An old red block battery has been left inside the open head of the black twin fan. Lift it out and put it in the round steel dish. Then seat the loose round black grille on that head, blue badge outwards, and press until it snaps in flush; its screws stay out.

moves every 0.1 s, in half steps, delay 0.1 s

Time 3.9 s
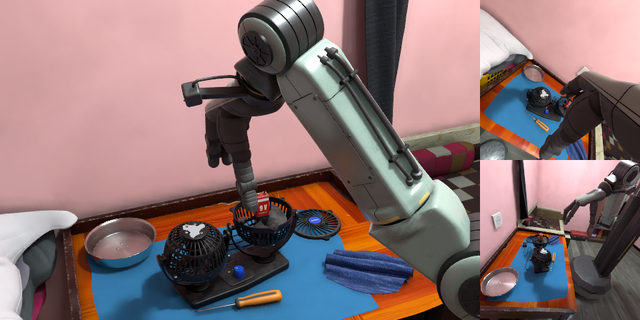C527 R493587410500600500466500594115t519487648i527625649m505626650r484626645e563592361

hold
Rm500498500
Ri497500500m500477498r500488501
Ri495500500m501448482r500451492
Ri493500499m502437455r502431465
Rm502456450r503443438
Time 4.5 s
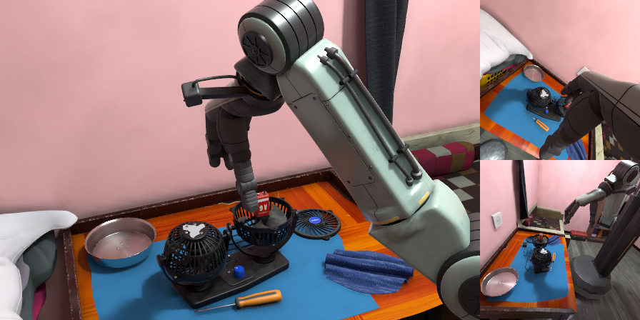C527 R493587410500600500466500594091t519487648i522623649m506571628r483574634e563592361

Rm502482466r504475446
Rr501495472
Rm500498492r500500492
Ri500501500m500500495
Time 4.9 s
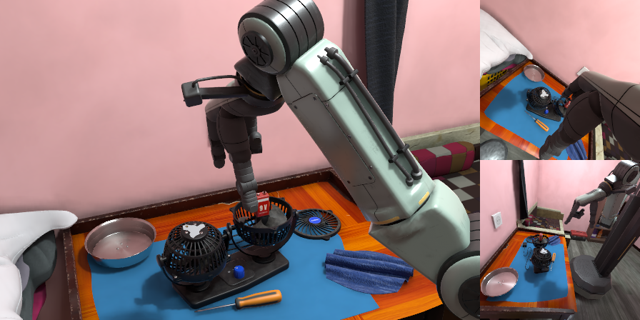C527 R493587410500600500466500594081t520487647i520621650m508553595r487549581e563592361

R505498518t500503501i500497500
R512496545500498500500t500507501i500493500m500500499
R516492573t500510501i500491500
R521490591500496500500t500511500i500491500
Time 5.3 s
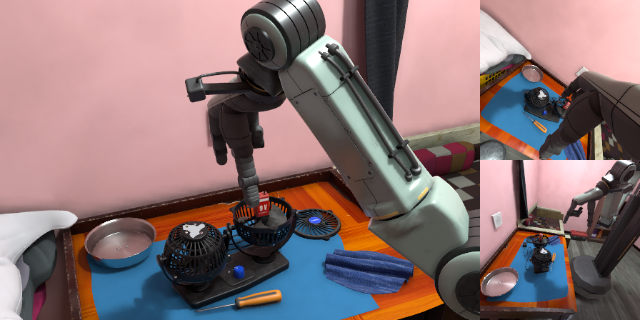C527 R494587416500600500466500594072t520492649i520615650m508553590r487549580e563591366

R524490600t500510500i500491500
R524490600500496500500t500510500i500490500
R524488600t500510500i500489500
R524488600502498502500t500511500i500489500
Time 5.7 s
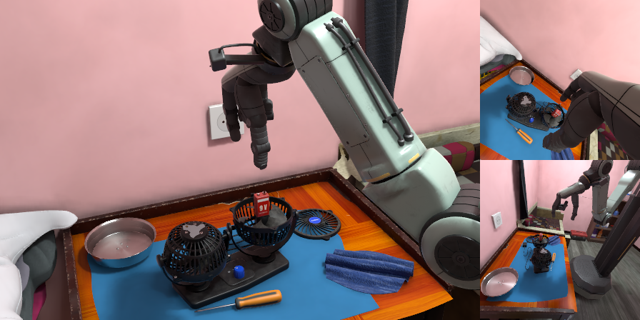C527 R499584438501600499463501593052t520506649i520602650m508552590r487549580e563587378

R522490597502496502500t500511500i500489500
R521490591t500510500i500490500
R518492575502498500500t500510500i500494500
R512494555t500510500i500495500
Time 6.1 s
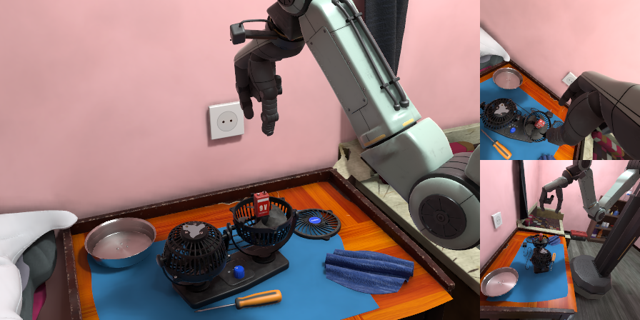C527 R504582459500600499461501592032t520519649i520589650m508552590r487549580e564583389

R507496532t500499500i500498500
R503498510t500508499i501487498m500500498r500500498
Rt500501500i500498500m500501500r500499500
Rt500504500i499500500m500500501
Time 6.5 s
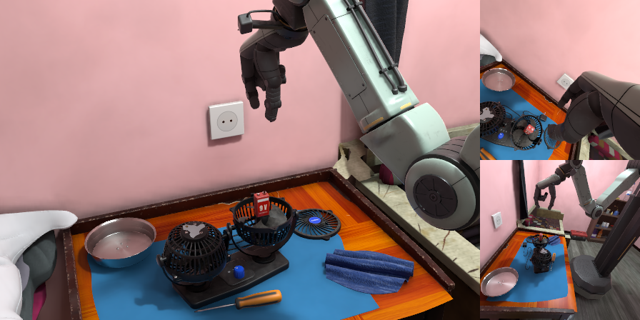C527 R505582465500600500460500592021t520526648i521580649m508552588r487549579e564581391

Rt501510498i501492498m500500499r500500499
R500504500t500501500i500501500m500500501r500501500
R500516500i499503501e502518500
R500532500t499496501m500500501r500500501e500536500
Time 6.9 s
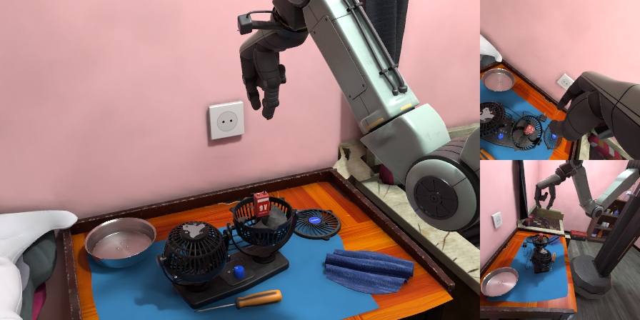C527 R505582465500600500460500592016t520531648i521580649m508552589r487549579e564583391

R500546500e502546498
R500552500e506546496
R500548500e504544496
R500542500e502542498
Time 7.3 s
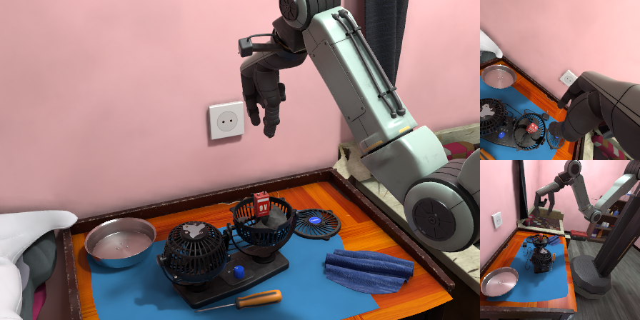C527 R505593465500600500460500592020t520528649i520583650m508552590r487548580e564593390

R500538500e500540500
R500538500e500540500
R500538500e502540500
R500538500e502540500
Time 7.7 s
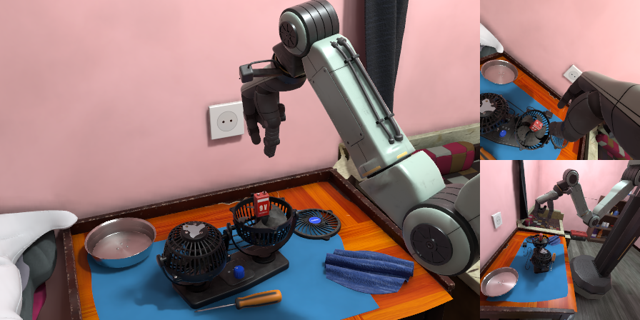C527 R505602465500600500460500592020t519528649i520583650m508552590r487548580e564601390

R500530500e498536504
R500514500e496524506
hold
hold
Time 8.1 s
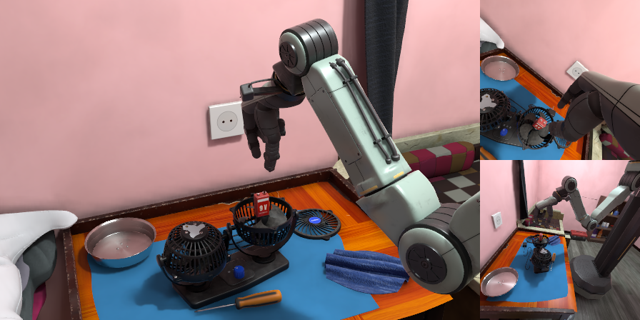C527 R505607465500600500460500592020t519528649i520583650m508552590r487548580e564607391

hold
hold
R498524500
R498548498500502500500
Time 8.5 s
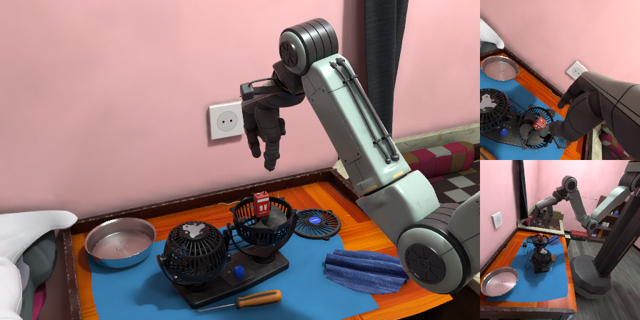C527 R505607465500600500460500592020t519528649i520583650m508552590r487548580e564607390

R496564496500504500500
R496566498502506502500
R498562500
R500552500
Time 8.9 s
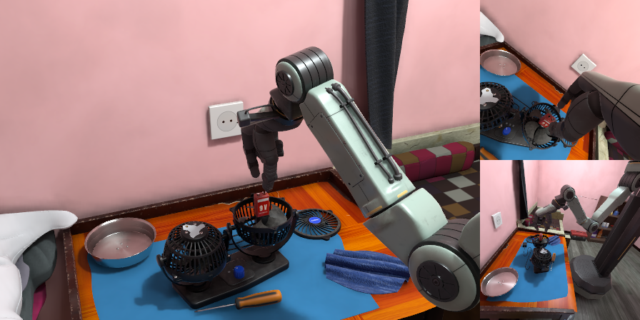C527 R504621465500600500463500593020t519528649i520583650m508552590r487548580e568612385

R500544500500500500500
R500538498
R500522498
R500508500
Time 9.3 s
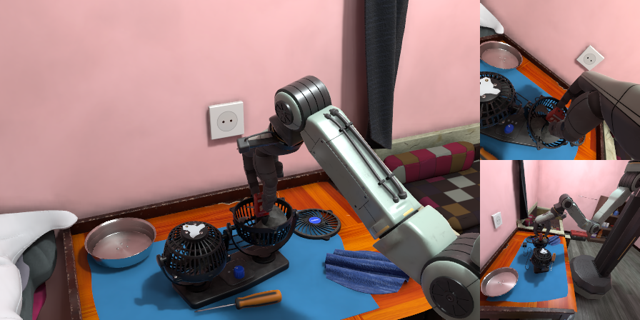C527 R504630464500600500463500593020t519528649i520583650m508552590r487548580e571614382

hold
Rt500502500i500497500
Rt500506500i501494500
Rt500509500i501491500
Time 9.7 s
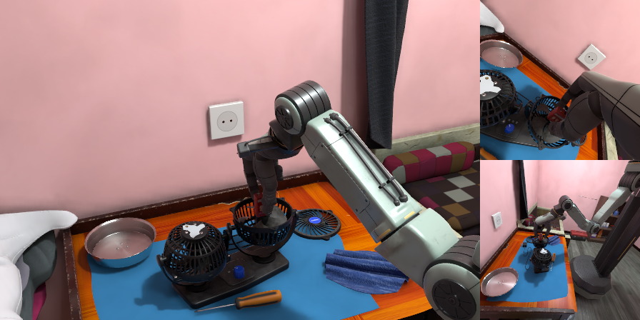C527 R504630465500600500463500593017t520531649i520581650m508552590r487548580e571614382

Rt500511500
Rt500504500i501494500
Rt500504500i501495500
Rt500502499i500496499
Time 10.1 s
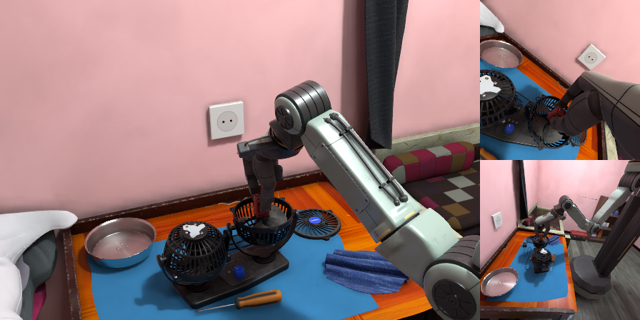C527 R504630465500600500463500593005t520538649i521573651m508552590r487548580e571614382

Rt501509497i501492497m500500498r500500498
Rt501514495i502487495m500500496r500500496
Rt501515495i502486495
Rm500500496r500500496
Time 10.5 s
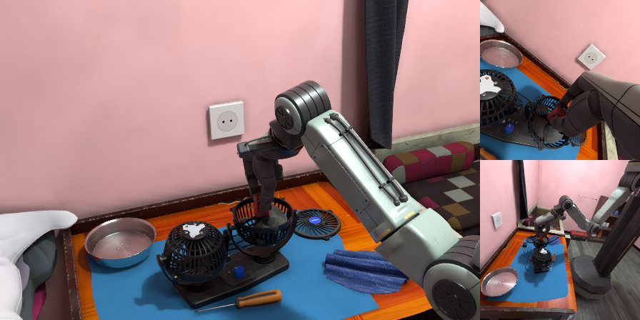C527 R504630465500600500463500593002t519541648i521572650m508552586r487549576e571614382

Rt502514496m500500496r500500497
Rm500500496r500500497
Rm500500496r500501497
hold
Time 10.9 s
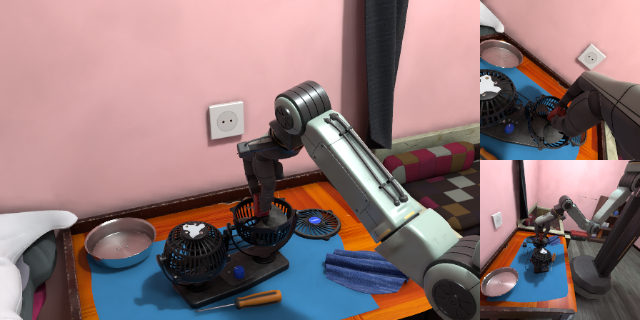C527 R504630465500600500463500593002t519541648i521572650m508553581r487549572e571614382

R500494500m500500496r500501497
R500470500
R494442500500498500500m500501497r500501497
R468432503500492500500
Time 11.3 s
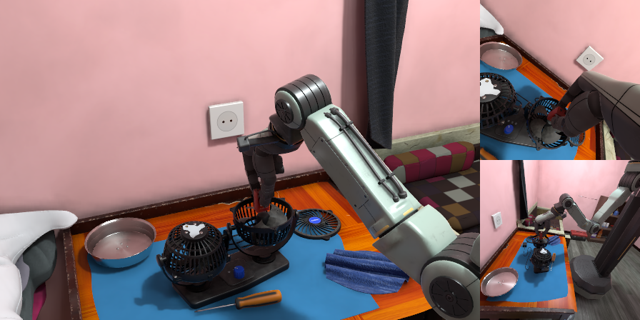C527 R504624465500600501463499593003t519541648i521572650m508553577r487550569e569612384

R436436507500486500500
R413454511500482500500m500500499r499501499
R402472510500482500500
R398486510500484500500
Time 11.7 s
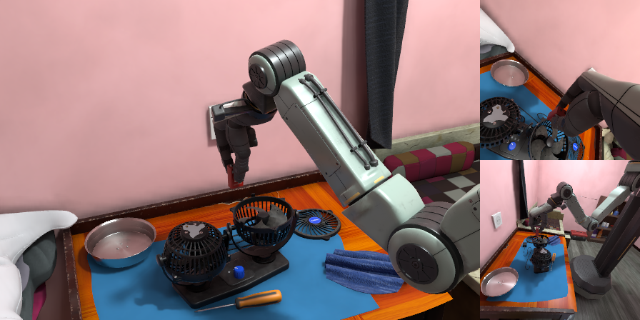C527 R487614466500600500452500588003t519541648i521572650m508554576r486551567e557603391

R397492512500484500500
R394496510500482502500
R394498510500482502500
R398500510502484502500
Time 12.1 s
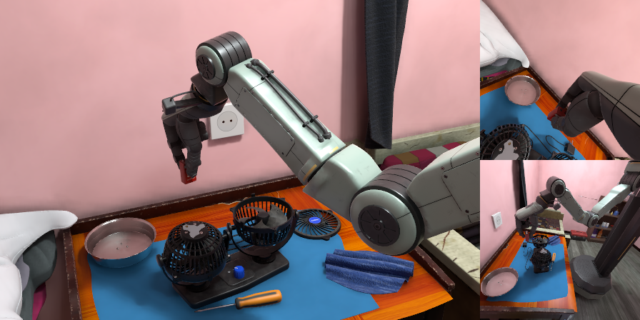C527 R463612469501600499441501581003t519541648i521572650m508554576r486551567e544590396

R405500512502484504500
R414500509502486504500
R425500510502488502500
R432500507500490502500
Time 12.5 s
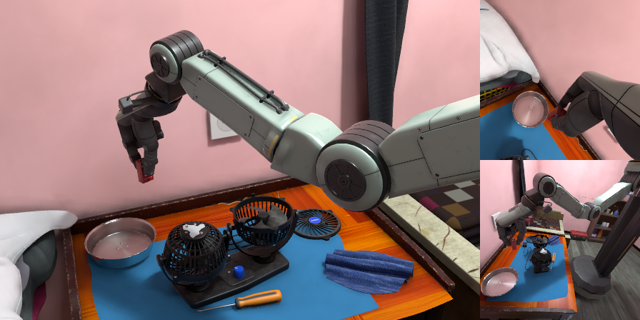C527 R444612471501600500433501574003t519541648i521572650m508554576r486551567e534574400

R444500506500492504500
R460500505502494504500
R480500504502496502500
hold
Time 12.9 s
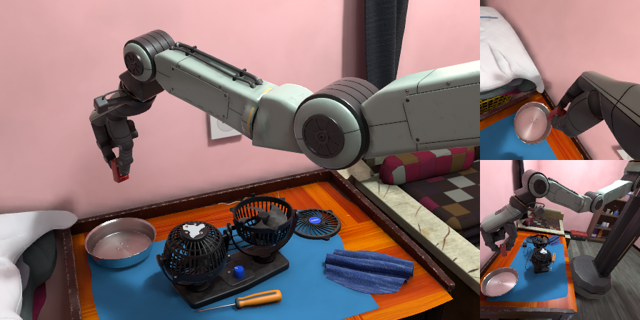C527 R435612472501600500429500570003t519541648i521572650m508554576r486551567e528563402

hold
hold
R500504500
R500516500e502520500
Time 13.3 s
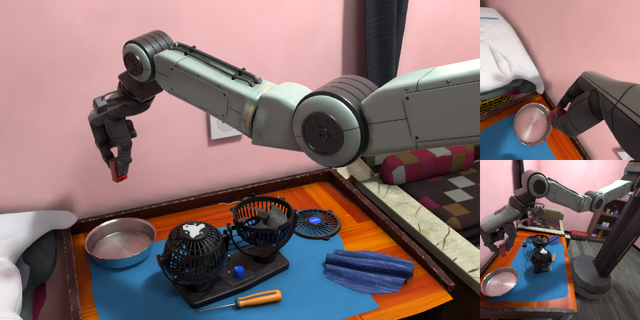C527 R435613472500600500429500570003t519541648i521572650m508554576r486551567e529564402

R502532500e502536500
R502544500e502542500
R500548502e502540500
R500548500e500542500
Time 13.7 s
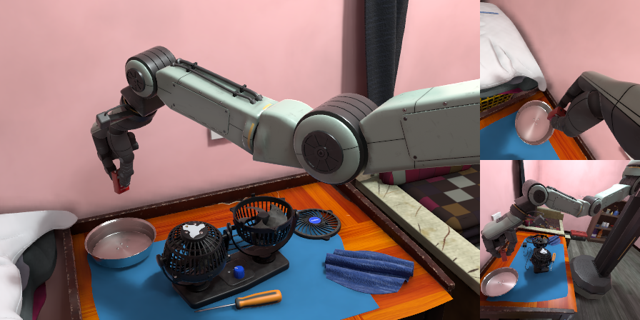C527 R435622472500600500429500570003t519541648i521572650m508554576r486551567e529572402

R500544500e500544500
R500540500t503514496e500544500
R500540500e500544500
R500540500e500544500
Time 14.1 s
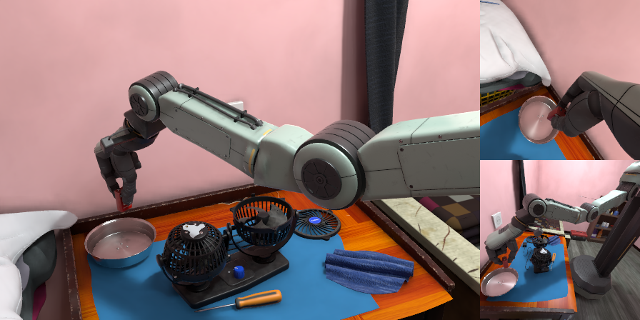C527 R435632472500600500429500570003t520541648i521572650m508554576r486551567e529582402

R500542500e500544500
R500544500e500544500
R500542500e500544500
R500532500e500542500
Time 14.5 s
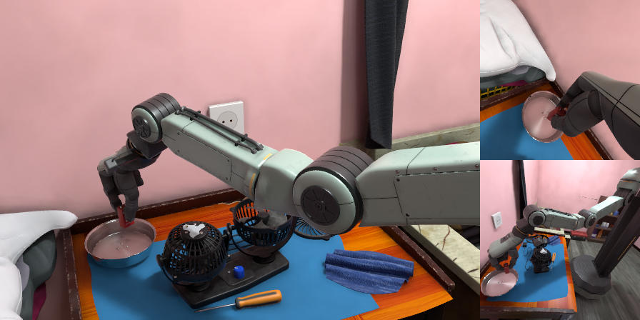C527 R435641472500600500429500570003t520541648i521572650m508554576r486551567e529592402

R500518500e500530500
Re500510500
hold
hold
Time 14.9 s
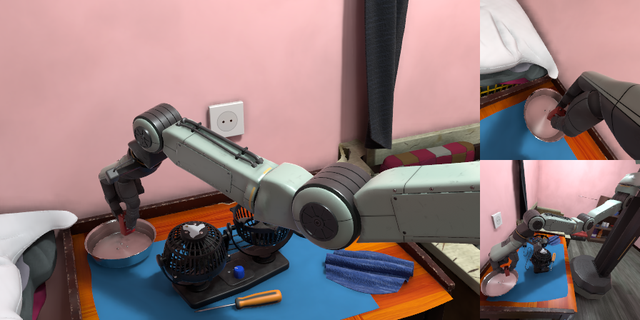C527 R435643472500600500429500570003t520541648i521572650m508554576r486551567e529595402

hold
hold
R502524500
R502546500
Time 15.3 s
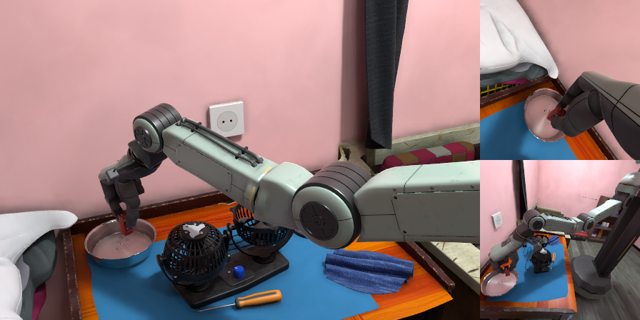C527 R435645472500600500429500570003t520541648i521572650m508554576r486551567e529595402

R502552502
R500542502
R502532500500502502500
R502524500
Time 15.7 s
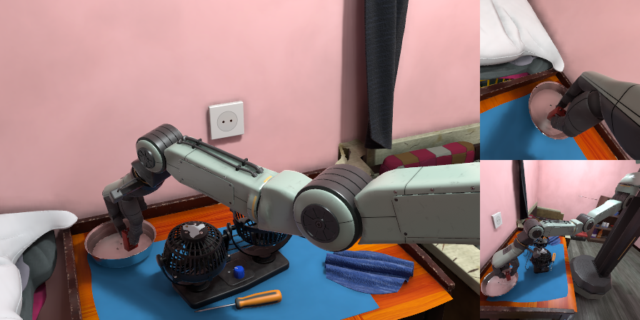C527 R436655472500600500429500571003t520541648i521572650m508554576r486551567e529597402

R500516500500500500500
hold
hold
hold
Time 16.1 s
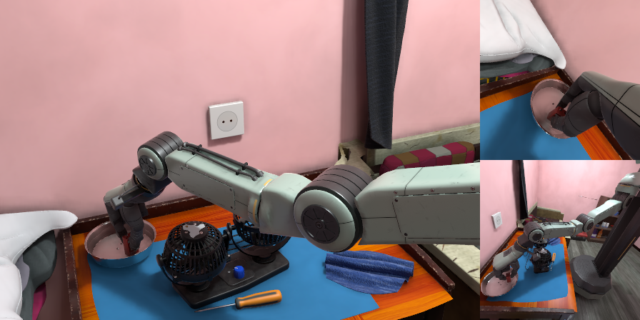C527 R436657472500600500429500571003t520541648i521572650m508554576r486551567e529596402

Rt502510497i502490497
Rt501504499i501496499
Rt500499500i500501500
hold
Rt500499500
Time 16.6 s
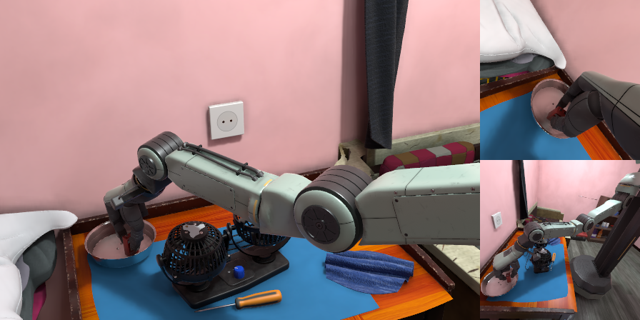C527 R436657472500600500429500571006t520539648i521573650m508554576r486551567e529596402

Ri500501500
Rt500497500i499503500
Rt500494500i499507500m500499503r500499504
Ri499505500m500500505r500499506
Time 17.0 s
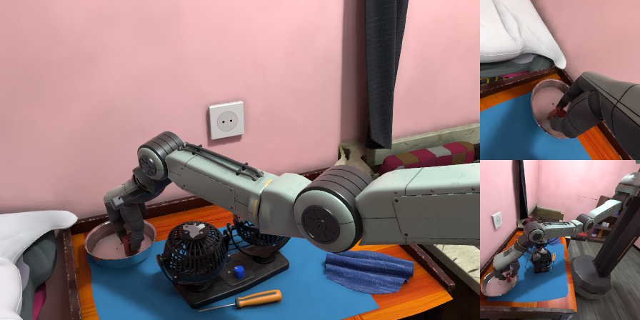C527 R436657472500600500429500571012t520534648i520578650m508553578r486551569e529596402

Rm500497507r501499506
R500496500i500501500m500499508r501499506
R500480500m500501505r500499506
R500458500t500498501i500501500m500502504r500499505
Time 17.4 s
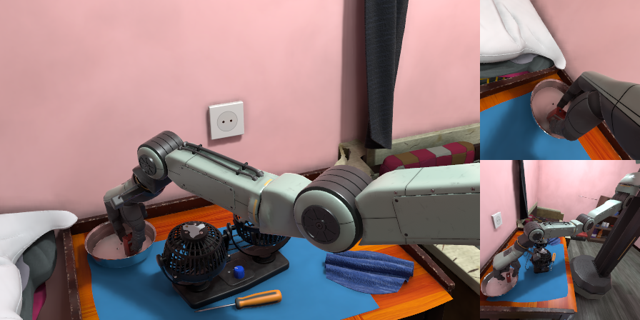C527 R436655472500600500429500571014t520532648i520580650m508552585r487549577e529597402

R502436500t500495501i499504500m500500503r500499503
R504424502t500492500i499508500m500500503
R510422503t500490500i499510500
R514428503t500489500i500511500
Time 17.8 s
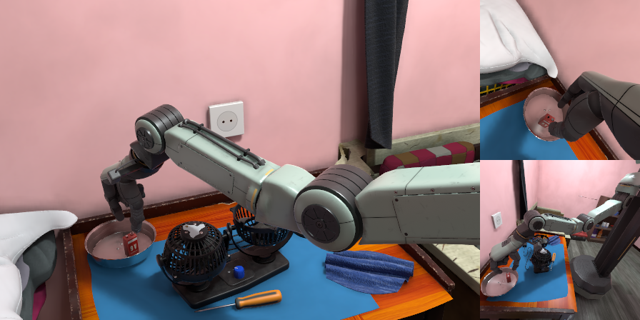C527 R437640472499600500429499571027t520524649i520588650m508552589r487548580e529596402

R516444503t500492500
R512458503
R506478502
hold
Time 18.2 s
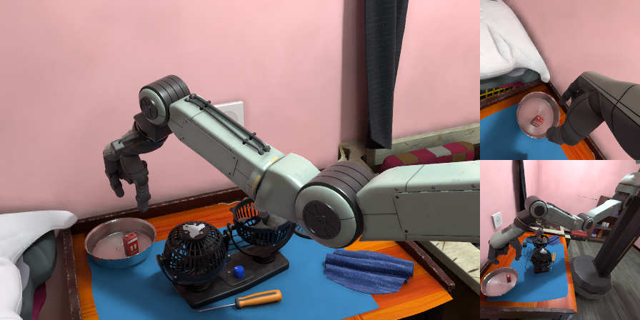C527 R439630473500600500429499571038t519517649i520595650m508553589r487548580e530595403

hold
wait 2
Rt500497500i500505500
Rt500488501i499514501
Rt500478501i500523500
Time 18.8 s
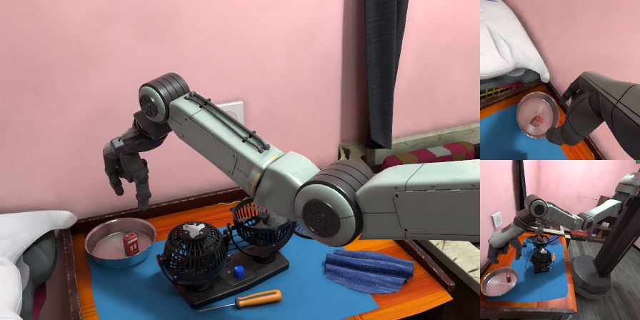C527 R439630473500600500429500571046t519512649i519602651m508553589r487548580e530595404

Rt500475499i500522498
Rt500483497i501514497
hold
hold
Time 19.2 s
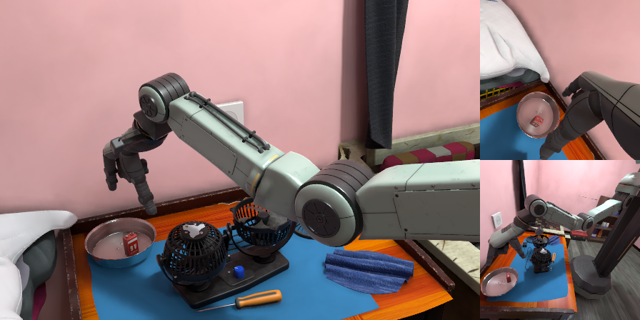C527 R439630473500600500429500571082t519488648i520625649m508553589r487548580e530595404

hold
R525488506t501502501i500498501
R551476514t500506501i499495501
R578480522500498500500t500509501i500492501
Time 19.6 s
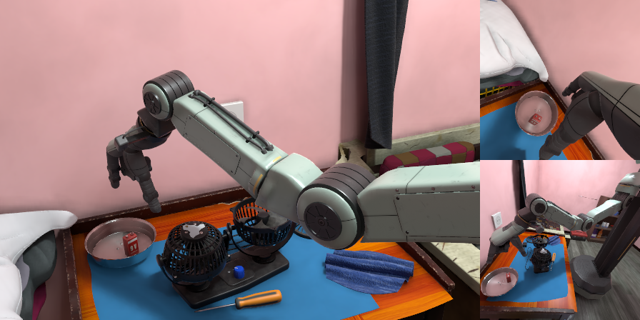C527 R444628474500600500429499571079t520489648i520622649m508553589r487548580e532599404

R594488527t500511501i500491501
R600498526t500509500i500490500
R600500526498498500500t500506500i500490500
R603500528t500503498i500490500
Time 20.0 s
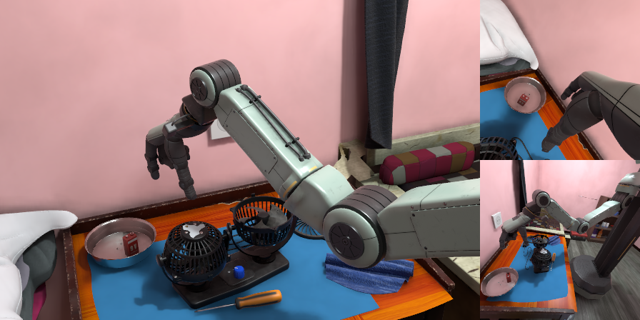C527 R468626481499600501428499570059t520502649i520607650m508553589r487548580e544610407

R605500528t500503498i500490495
R604502526498498498500t500506499i500490489
R602502526t500508500i501491485
R603500528t500509495i501495490
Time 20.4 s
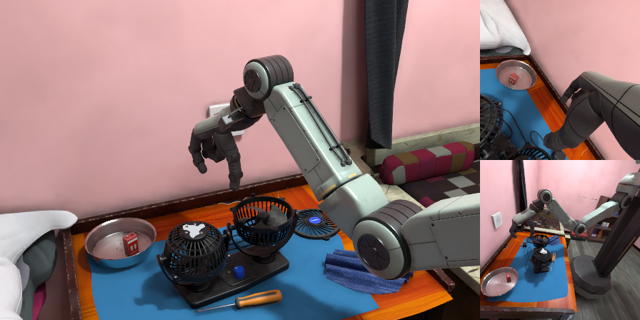C527 R487627486499600500428499569046t520508648i520594639m508553589r487548580e556618411

R603500528t501511487i502496492
R602502526500498498500t502511481i501497495
R602502526t500504490
R600506526t500504493
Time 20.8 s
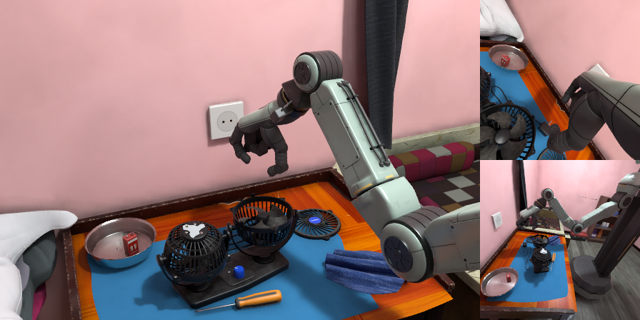C527 R510627491499600501427499568030t522521632i522589630m508553589r487548580e568622414

R598514526498498498500t499501501i500498500
R592532525t500504500i500495499m500500498r500500498
R584548523t501501498i500500501m500500501r500500501
R564564517500500500500i500502500r500500501
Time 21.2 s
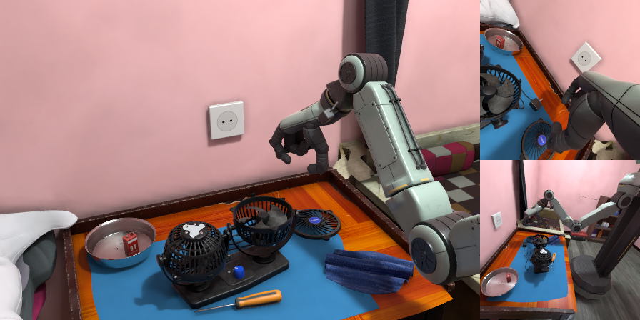C527 R530633497500600500426500568026t521524631i522586630m508553588r487548579e579626415

R543574511r500500501
R523564506
R506546502
R500524500
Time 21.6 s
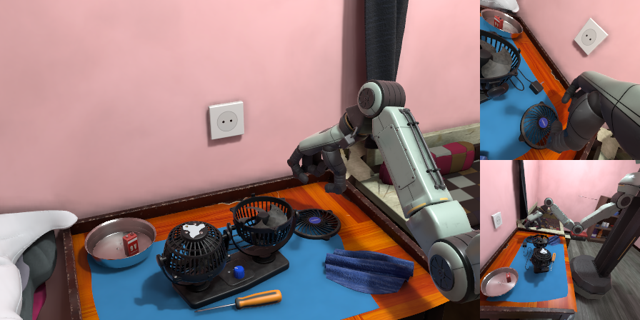C527 R536647499500600500426500567028t522524629i522589630m508553590r487548580e584632411

hold
R500500500500498500500
hold
hold
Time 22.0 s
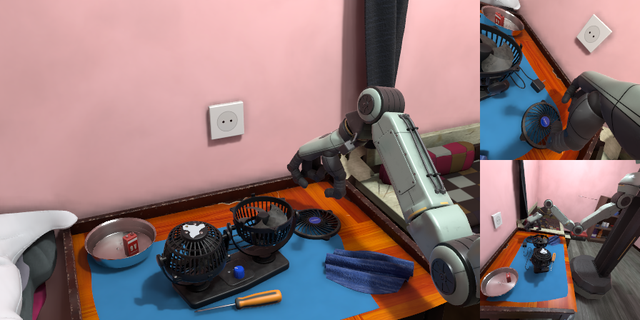C527 R536648499499600500426500567028t522524629i522589630m508553590r487548580e584632410

R502522500
R502546500
R500560502
R500560502502502500500
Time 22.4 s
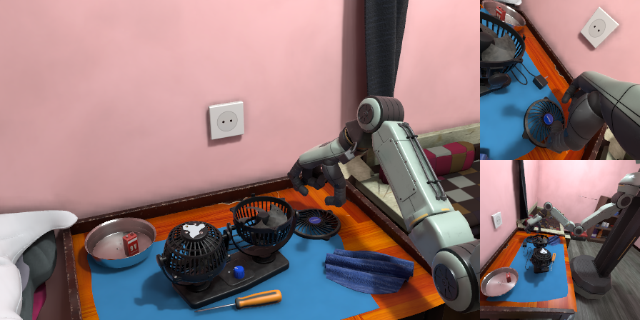C527 R536656499500600499426500567028t522524629i522589630m508553590r487548580e585634408

R500554500
R500542500
R500530500
R500522500
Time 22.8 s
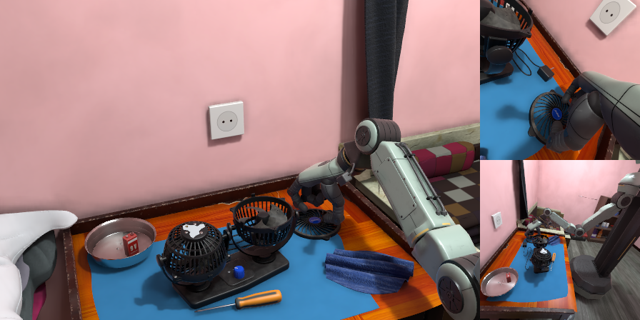C527 R536666499500600500426500567028t522524629i522589630m508553590r487548580e586637405

R500512500500500500500
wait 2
Rt500502500i500499500
Rt500505500i500495500
Rt500508500i501492500
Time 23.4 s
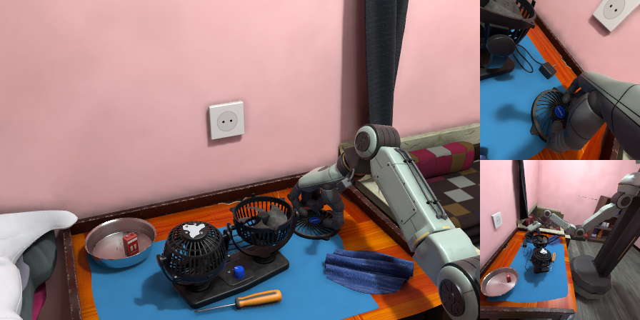C527 R536667499500600500426500567027t522525629i522588630m508553590r487548580e586637404

Rt500510500i501490500
Rt500509500i501490500
Rt500506500i500495500
Rt500496499i500498499m500500499
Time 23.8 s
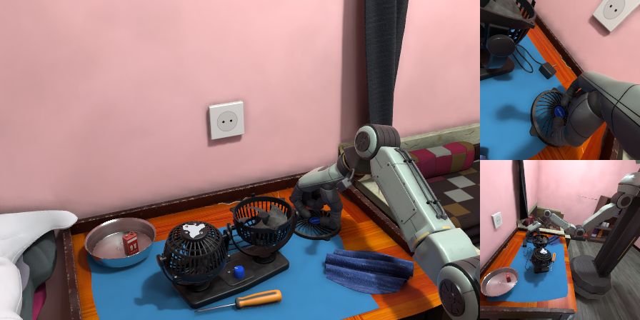C527 R536667499500600500426500567012t522534629i523579631m508553590r487548580e586637404

Rt501498499i501497499m500500497r500500497
Rm500500496
Ri500496499m500500496r500500496
Rt500502499i500496499m500500496r500500496
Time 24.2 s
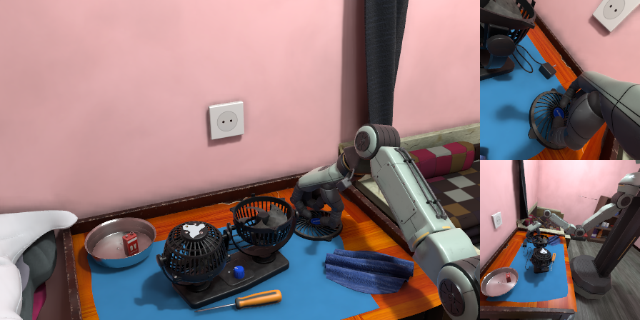C527 R536667499500600500426500567011t523533628i524575630m508553586r487548577e586637404

Rt500503499m500500496
Rt500503499i501497499m500500496r500500497
Rt500502500i500498500r500501497
R500496500t499498501i499503501m500500501r500501500
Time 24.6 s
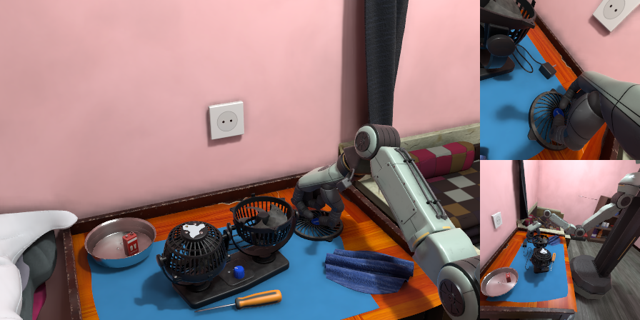C527 R536667499500600500426500567006t523537627i525571629m508553581r487549573e586637404

R500494500t499491503i498512501m500500506r500500505
R500488500t500489502i498517501m499500507r500499507
R500484500t500490502i498514501m499500506r500499506
R500486500t500494500
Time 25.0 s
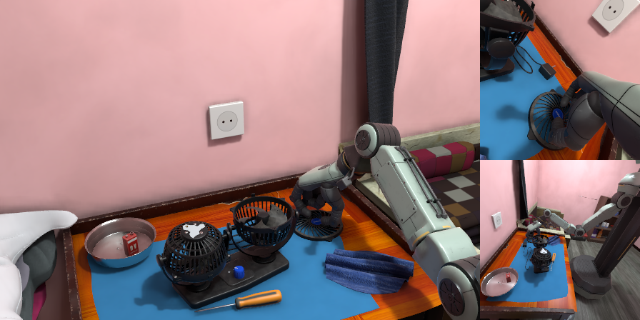C527 R536666499500600500426500567022t522527630i523585630m508553587r487548578e586637405

R500490500t500498499
hold
hold
hold
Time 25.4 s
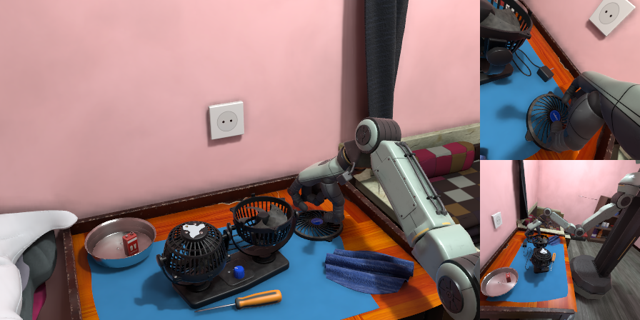C527 R536664499500600500426500567028t522524629i522589631m507553589r487548580e586637405

R504506496
R507514491
R508518493
R502516498
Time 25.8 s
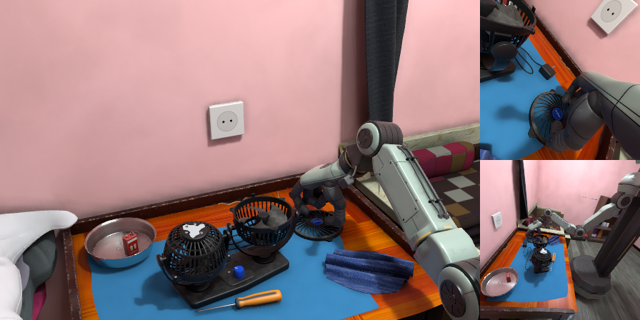C527 R538666498500600500426500567028t522524629i522589631m507553589r487548580e587638404

R500512500
R500508500
hold
hold
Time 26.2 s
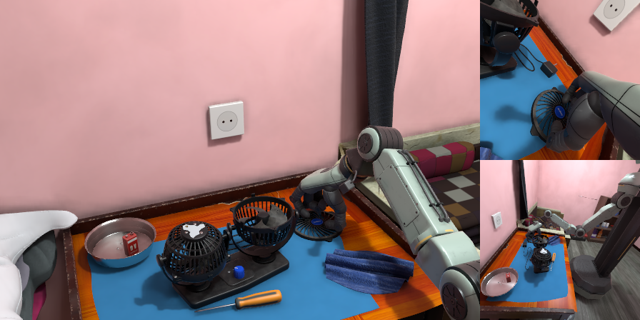C527 R538668498500600500426500567027t522524629i522589630m507553589r487548580e587638403

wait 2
Rt500504500i501496500
Rt500507500i501493500
Rt500510500i501490500
Rt500510500i501490500
Ri501495500
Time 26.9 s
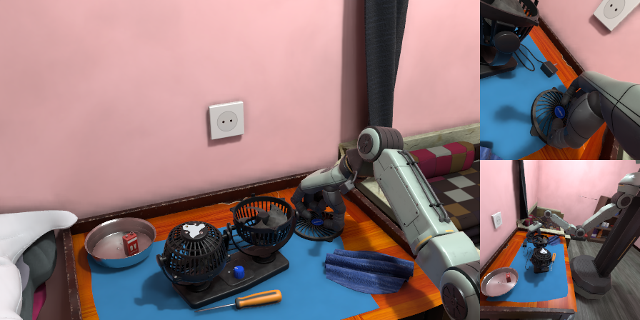C527 R538668498500600500426500567015t522532629i523581630m507553589r487548580e587638403

Rt500496499i500498499
Rt501499497i501494497m500500498r500501497
Rt501504497i502491496m501500496r500500496
Rt500507497i501492496
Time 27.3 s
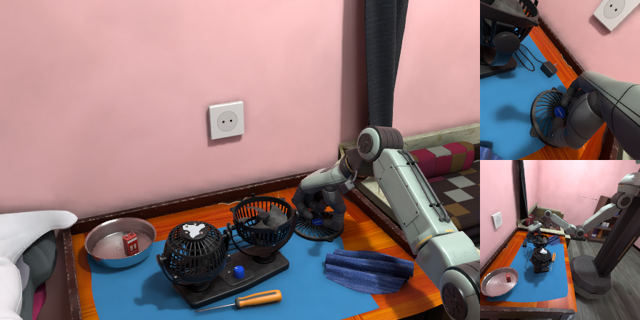C527 R538668498500600500426500567016t523530628i523578630m508552588r487549578e587638403

Rt500510497i501489497m500500496r500500497
Ri502488496m500500496r500500497
Rm500500496r500500497
Rm500500496r500501497
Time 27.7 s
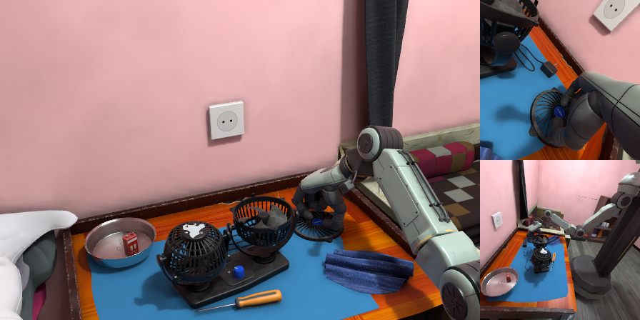C527 R538668498500600500426500567015t523531629i523579631m508553583r487548574e587638403

R500496500m500500496r500501497
R500482500
R500462500m500501497r500501497
R500442500
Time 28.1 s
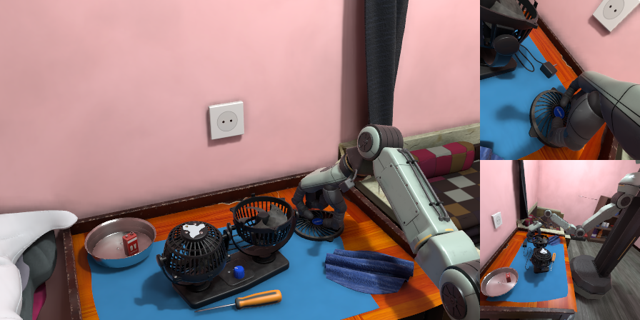C527 R538665498500600500426500567015t523531630i524578631m508553578r487549570e586637404

R498422500
R496404498m500501499r500502498
R491396491
R483398483
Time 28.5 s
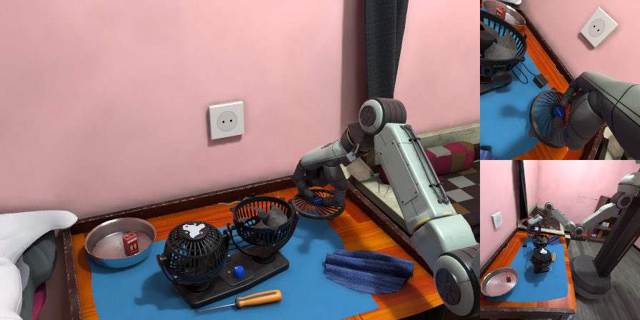C527 R537647497500600501426499567016t523531630i524578631m508554576r487551568e584632410

R470410472
R456430457
R454454455
R461476463
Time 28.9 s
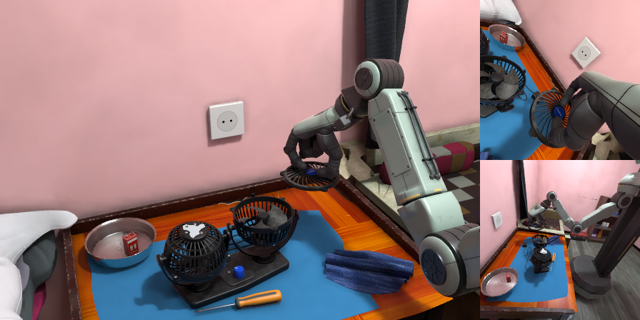C527 R530629490500600501426499567016t523531630i524578631m508555576r487552567e578628412

R476492476
R491500489
hold
hold
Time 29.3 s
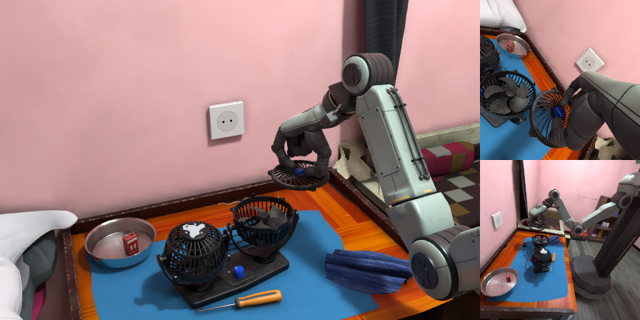C527 R526627486500600500426500568016t523531630i524578631m508555576r487552567e576629411

R480500481498500500500
R459502461494502502500
R443504444492502505500
R437504437492502505500
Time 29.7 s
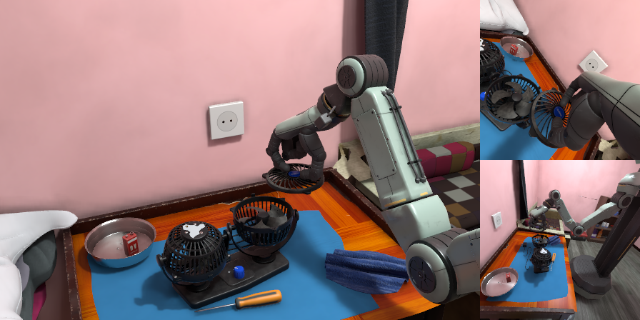C527 R520628480499600497427501568016t523531630i524578631m508555576r487552567e572630408

R439506441492502505500
R448510450494502504500
R463518465494502504500
R478524480
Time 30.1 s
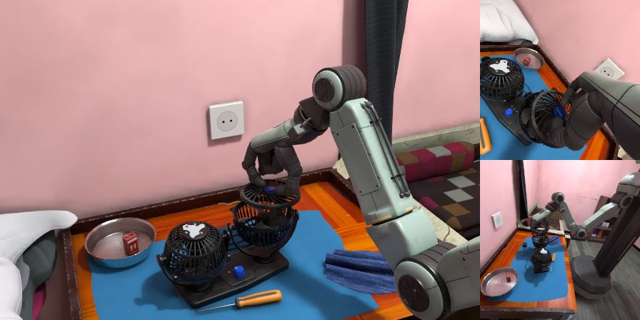C527 R507630467495600493428501569016t523531630i524578631m508555576r487552567e568633402

R491524491
R500520498
R504512504
R507506508
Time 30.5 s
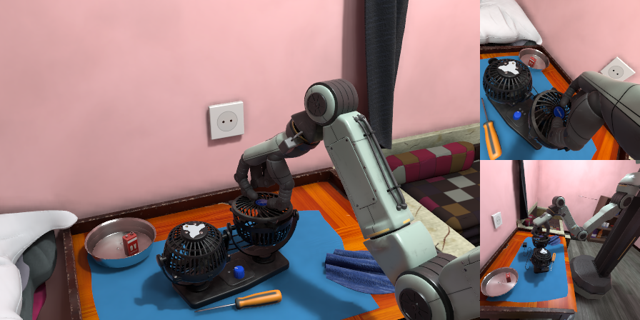C527 R505634466495600492428502569016t523531630i524578631m508555576r487552567e569635400

R504504506504500496500
R502504502508500493500
R500504498508500493500
R498504498508500493500
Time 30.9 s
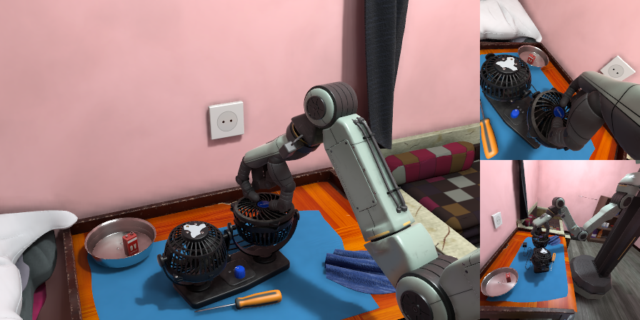C527 R506635467498600495428502569016t523531630i524578631m508555576r487552567e568635399

R498504498
R500506500502500498500
R500506500
hold
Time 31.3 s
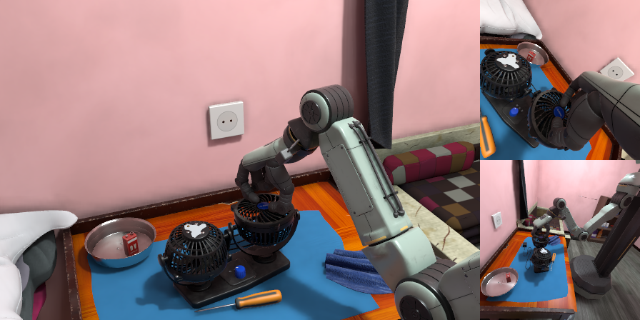C527 R506636467500600498428502570016t523531630i524578631m508555576r487552567e568636398

hold
R500508500
R502512498
R502518498
R502522498
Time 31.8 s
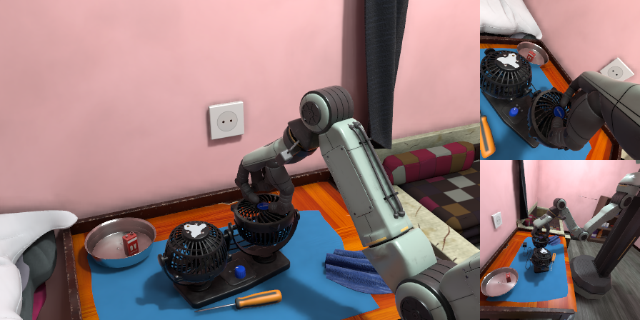C527 R506636466500600499428501570016t523531629i524579631m508555576r487552567e568636397

R502526498
R502528498
R504528498
R502526498
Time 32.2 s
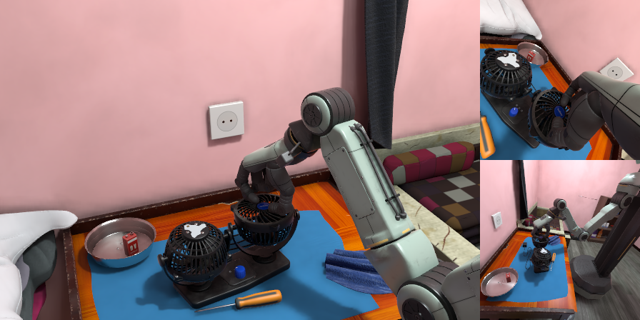C527 R506637466499600499428500570016t523532629i524579630m508555576r487552567e568636397

R500520498
R500512500
R500506500
R500498500
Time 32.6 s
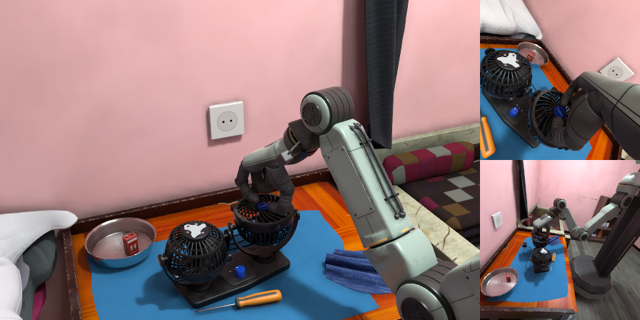C527 R506636466500600498428501570016t523531629i524579630m508555576r487552567e568636397

R500496500
R500494502
R500494500
hold
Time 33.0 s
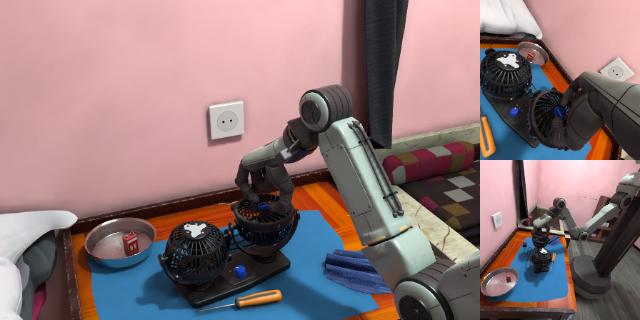C527 R506636466500600498428502570016t523531630i524578631m508555576r487552567e567636398

R500496500
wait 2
R500498500
R500500500t500507497i501492497
Rt500503499i500497499
Rt500499500i500501500
hold
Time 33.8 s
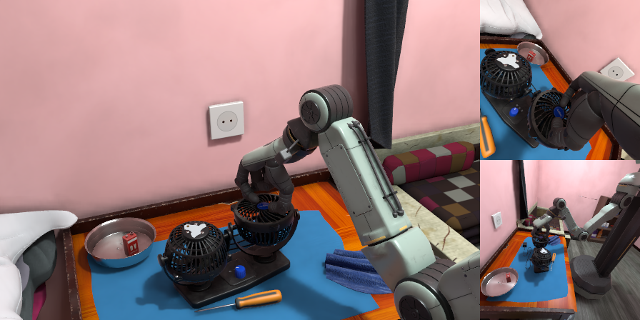C527 R506636467500600498428502569016t523531630i524578631m508555576r487552567e567635398

Rt500498500i500502500
Ri500502500
Rt500497500i499504500m500499503r500499502
Rt500497499i499505499m500498508r500497507
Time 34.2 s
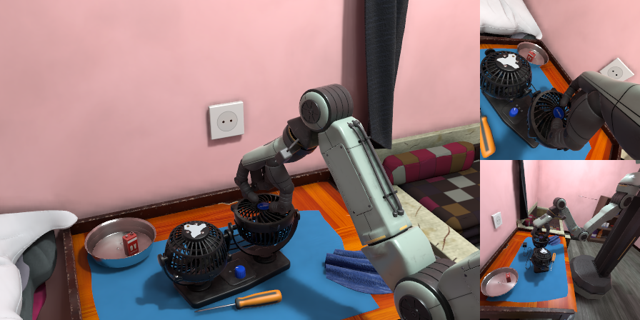C527 R506636467500600498428502570019t523529630i524580631m508554576r487552567e567635398

Rt500499499m500498509r500497508
Rm500499508r500498508
Rm500500505r500499506
Rm500500504
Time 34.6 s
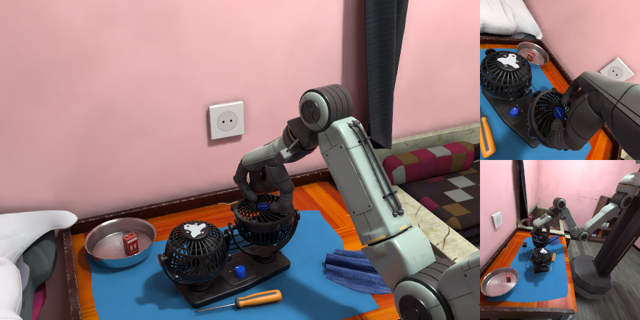C527 R506636467500600498428502570022t523527629i523585630m508552586r487548577e567635398

Rr500500502
hold
hold
R500478500t499497499i499503500
R500456500t499498499i499502500
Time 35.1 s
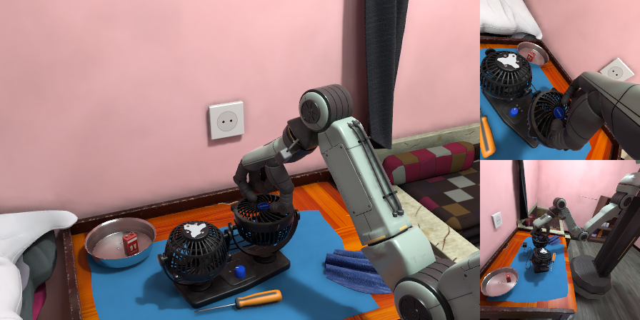C527 R506634467500600498428502570023t523527629i523586630m508552589r487548579e567635399

R500436500t499496500i499504500
R500426500t498493506i498507506
R500420500t497491512i498508510
R500428500t497490516i498510516
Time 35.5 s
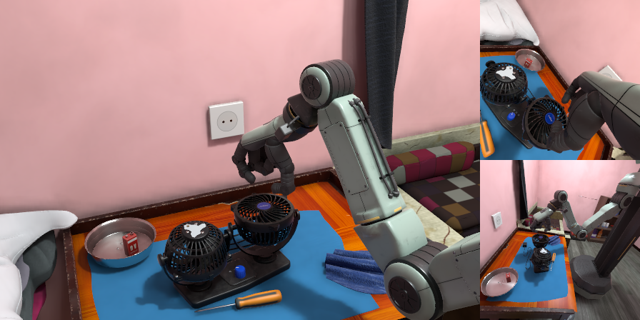C527 R506621467500600498428502569032t521521632i521592634m508552589r487548579e562627405

R500444500t499493513i499509513
R500464502500500500500t502494508
R498484502
Rt502498501
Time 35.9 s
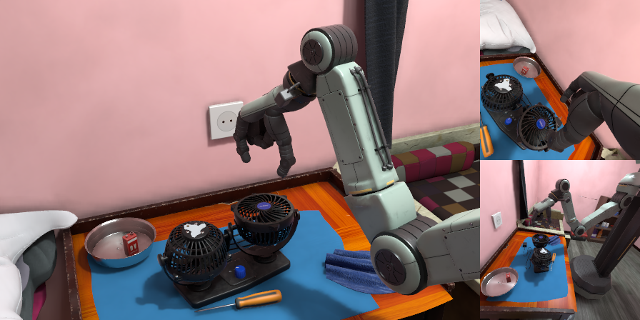C527 R506610467500600498428501570048t520510648i519603649m508552589r487548579e559622409

R500500500
Rt498499499
Rt498499500
hold
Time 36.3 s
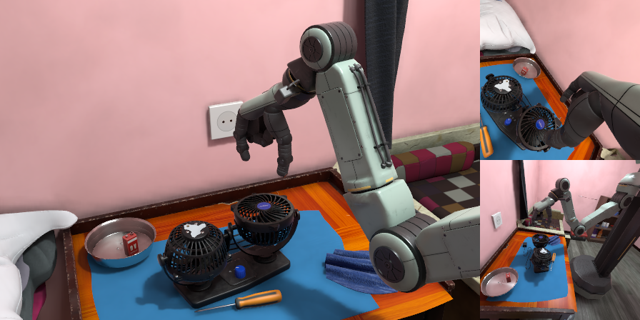C527 R506610467500600498428501570049t520509648i519603650m508552589r487548579e559622409

hold
hold
hold
hold
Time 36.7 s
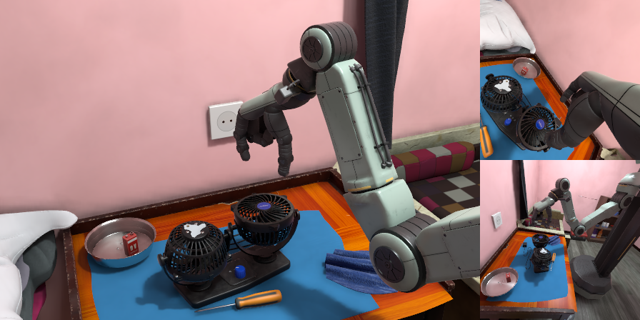C527 R506610467500600498428501570050t519509649i519603650m508552589r487548579e559622409

hold
hold
hold
hold
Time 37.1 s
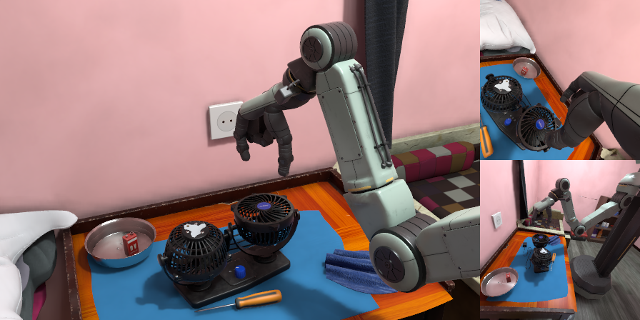C527 R506610467500600498428501570050t519509649i519603650m508552589r487548579e559622409

done
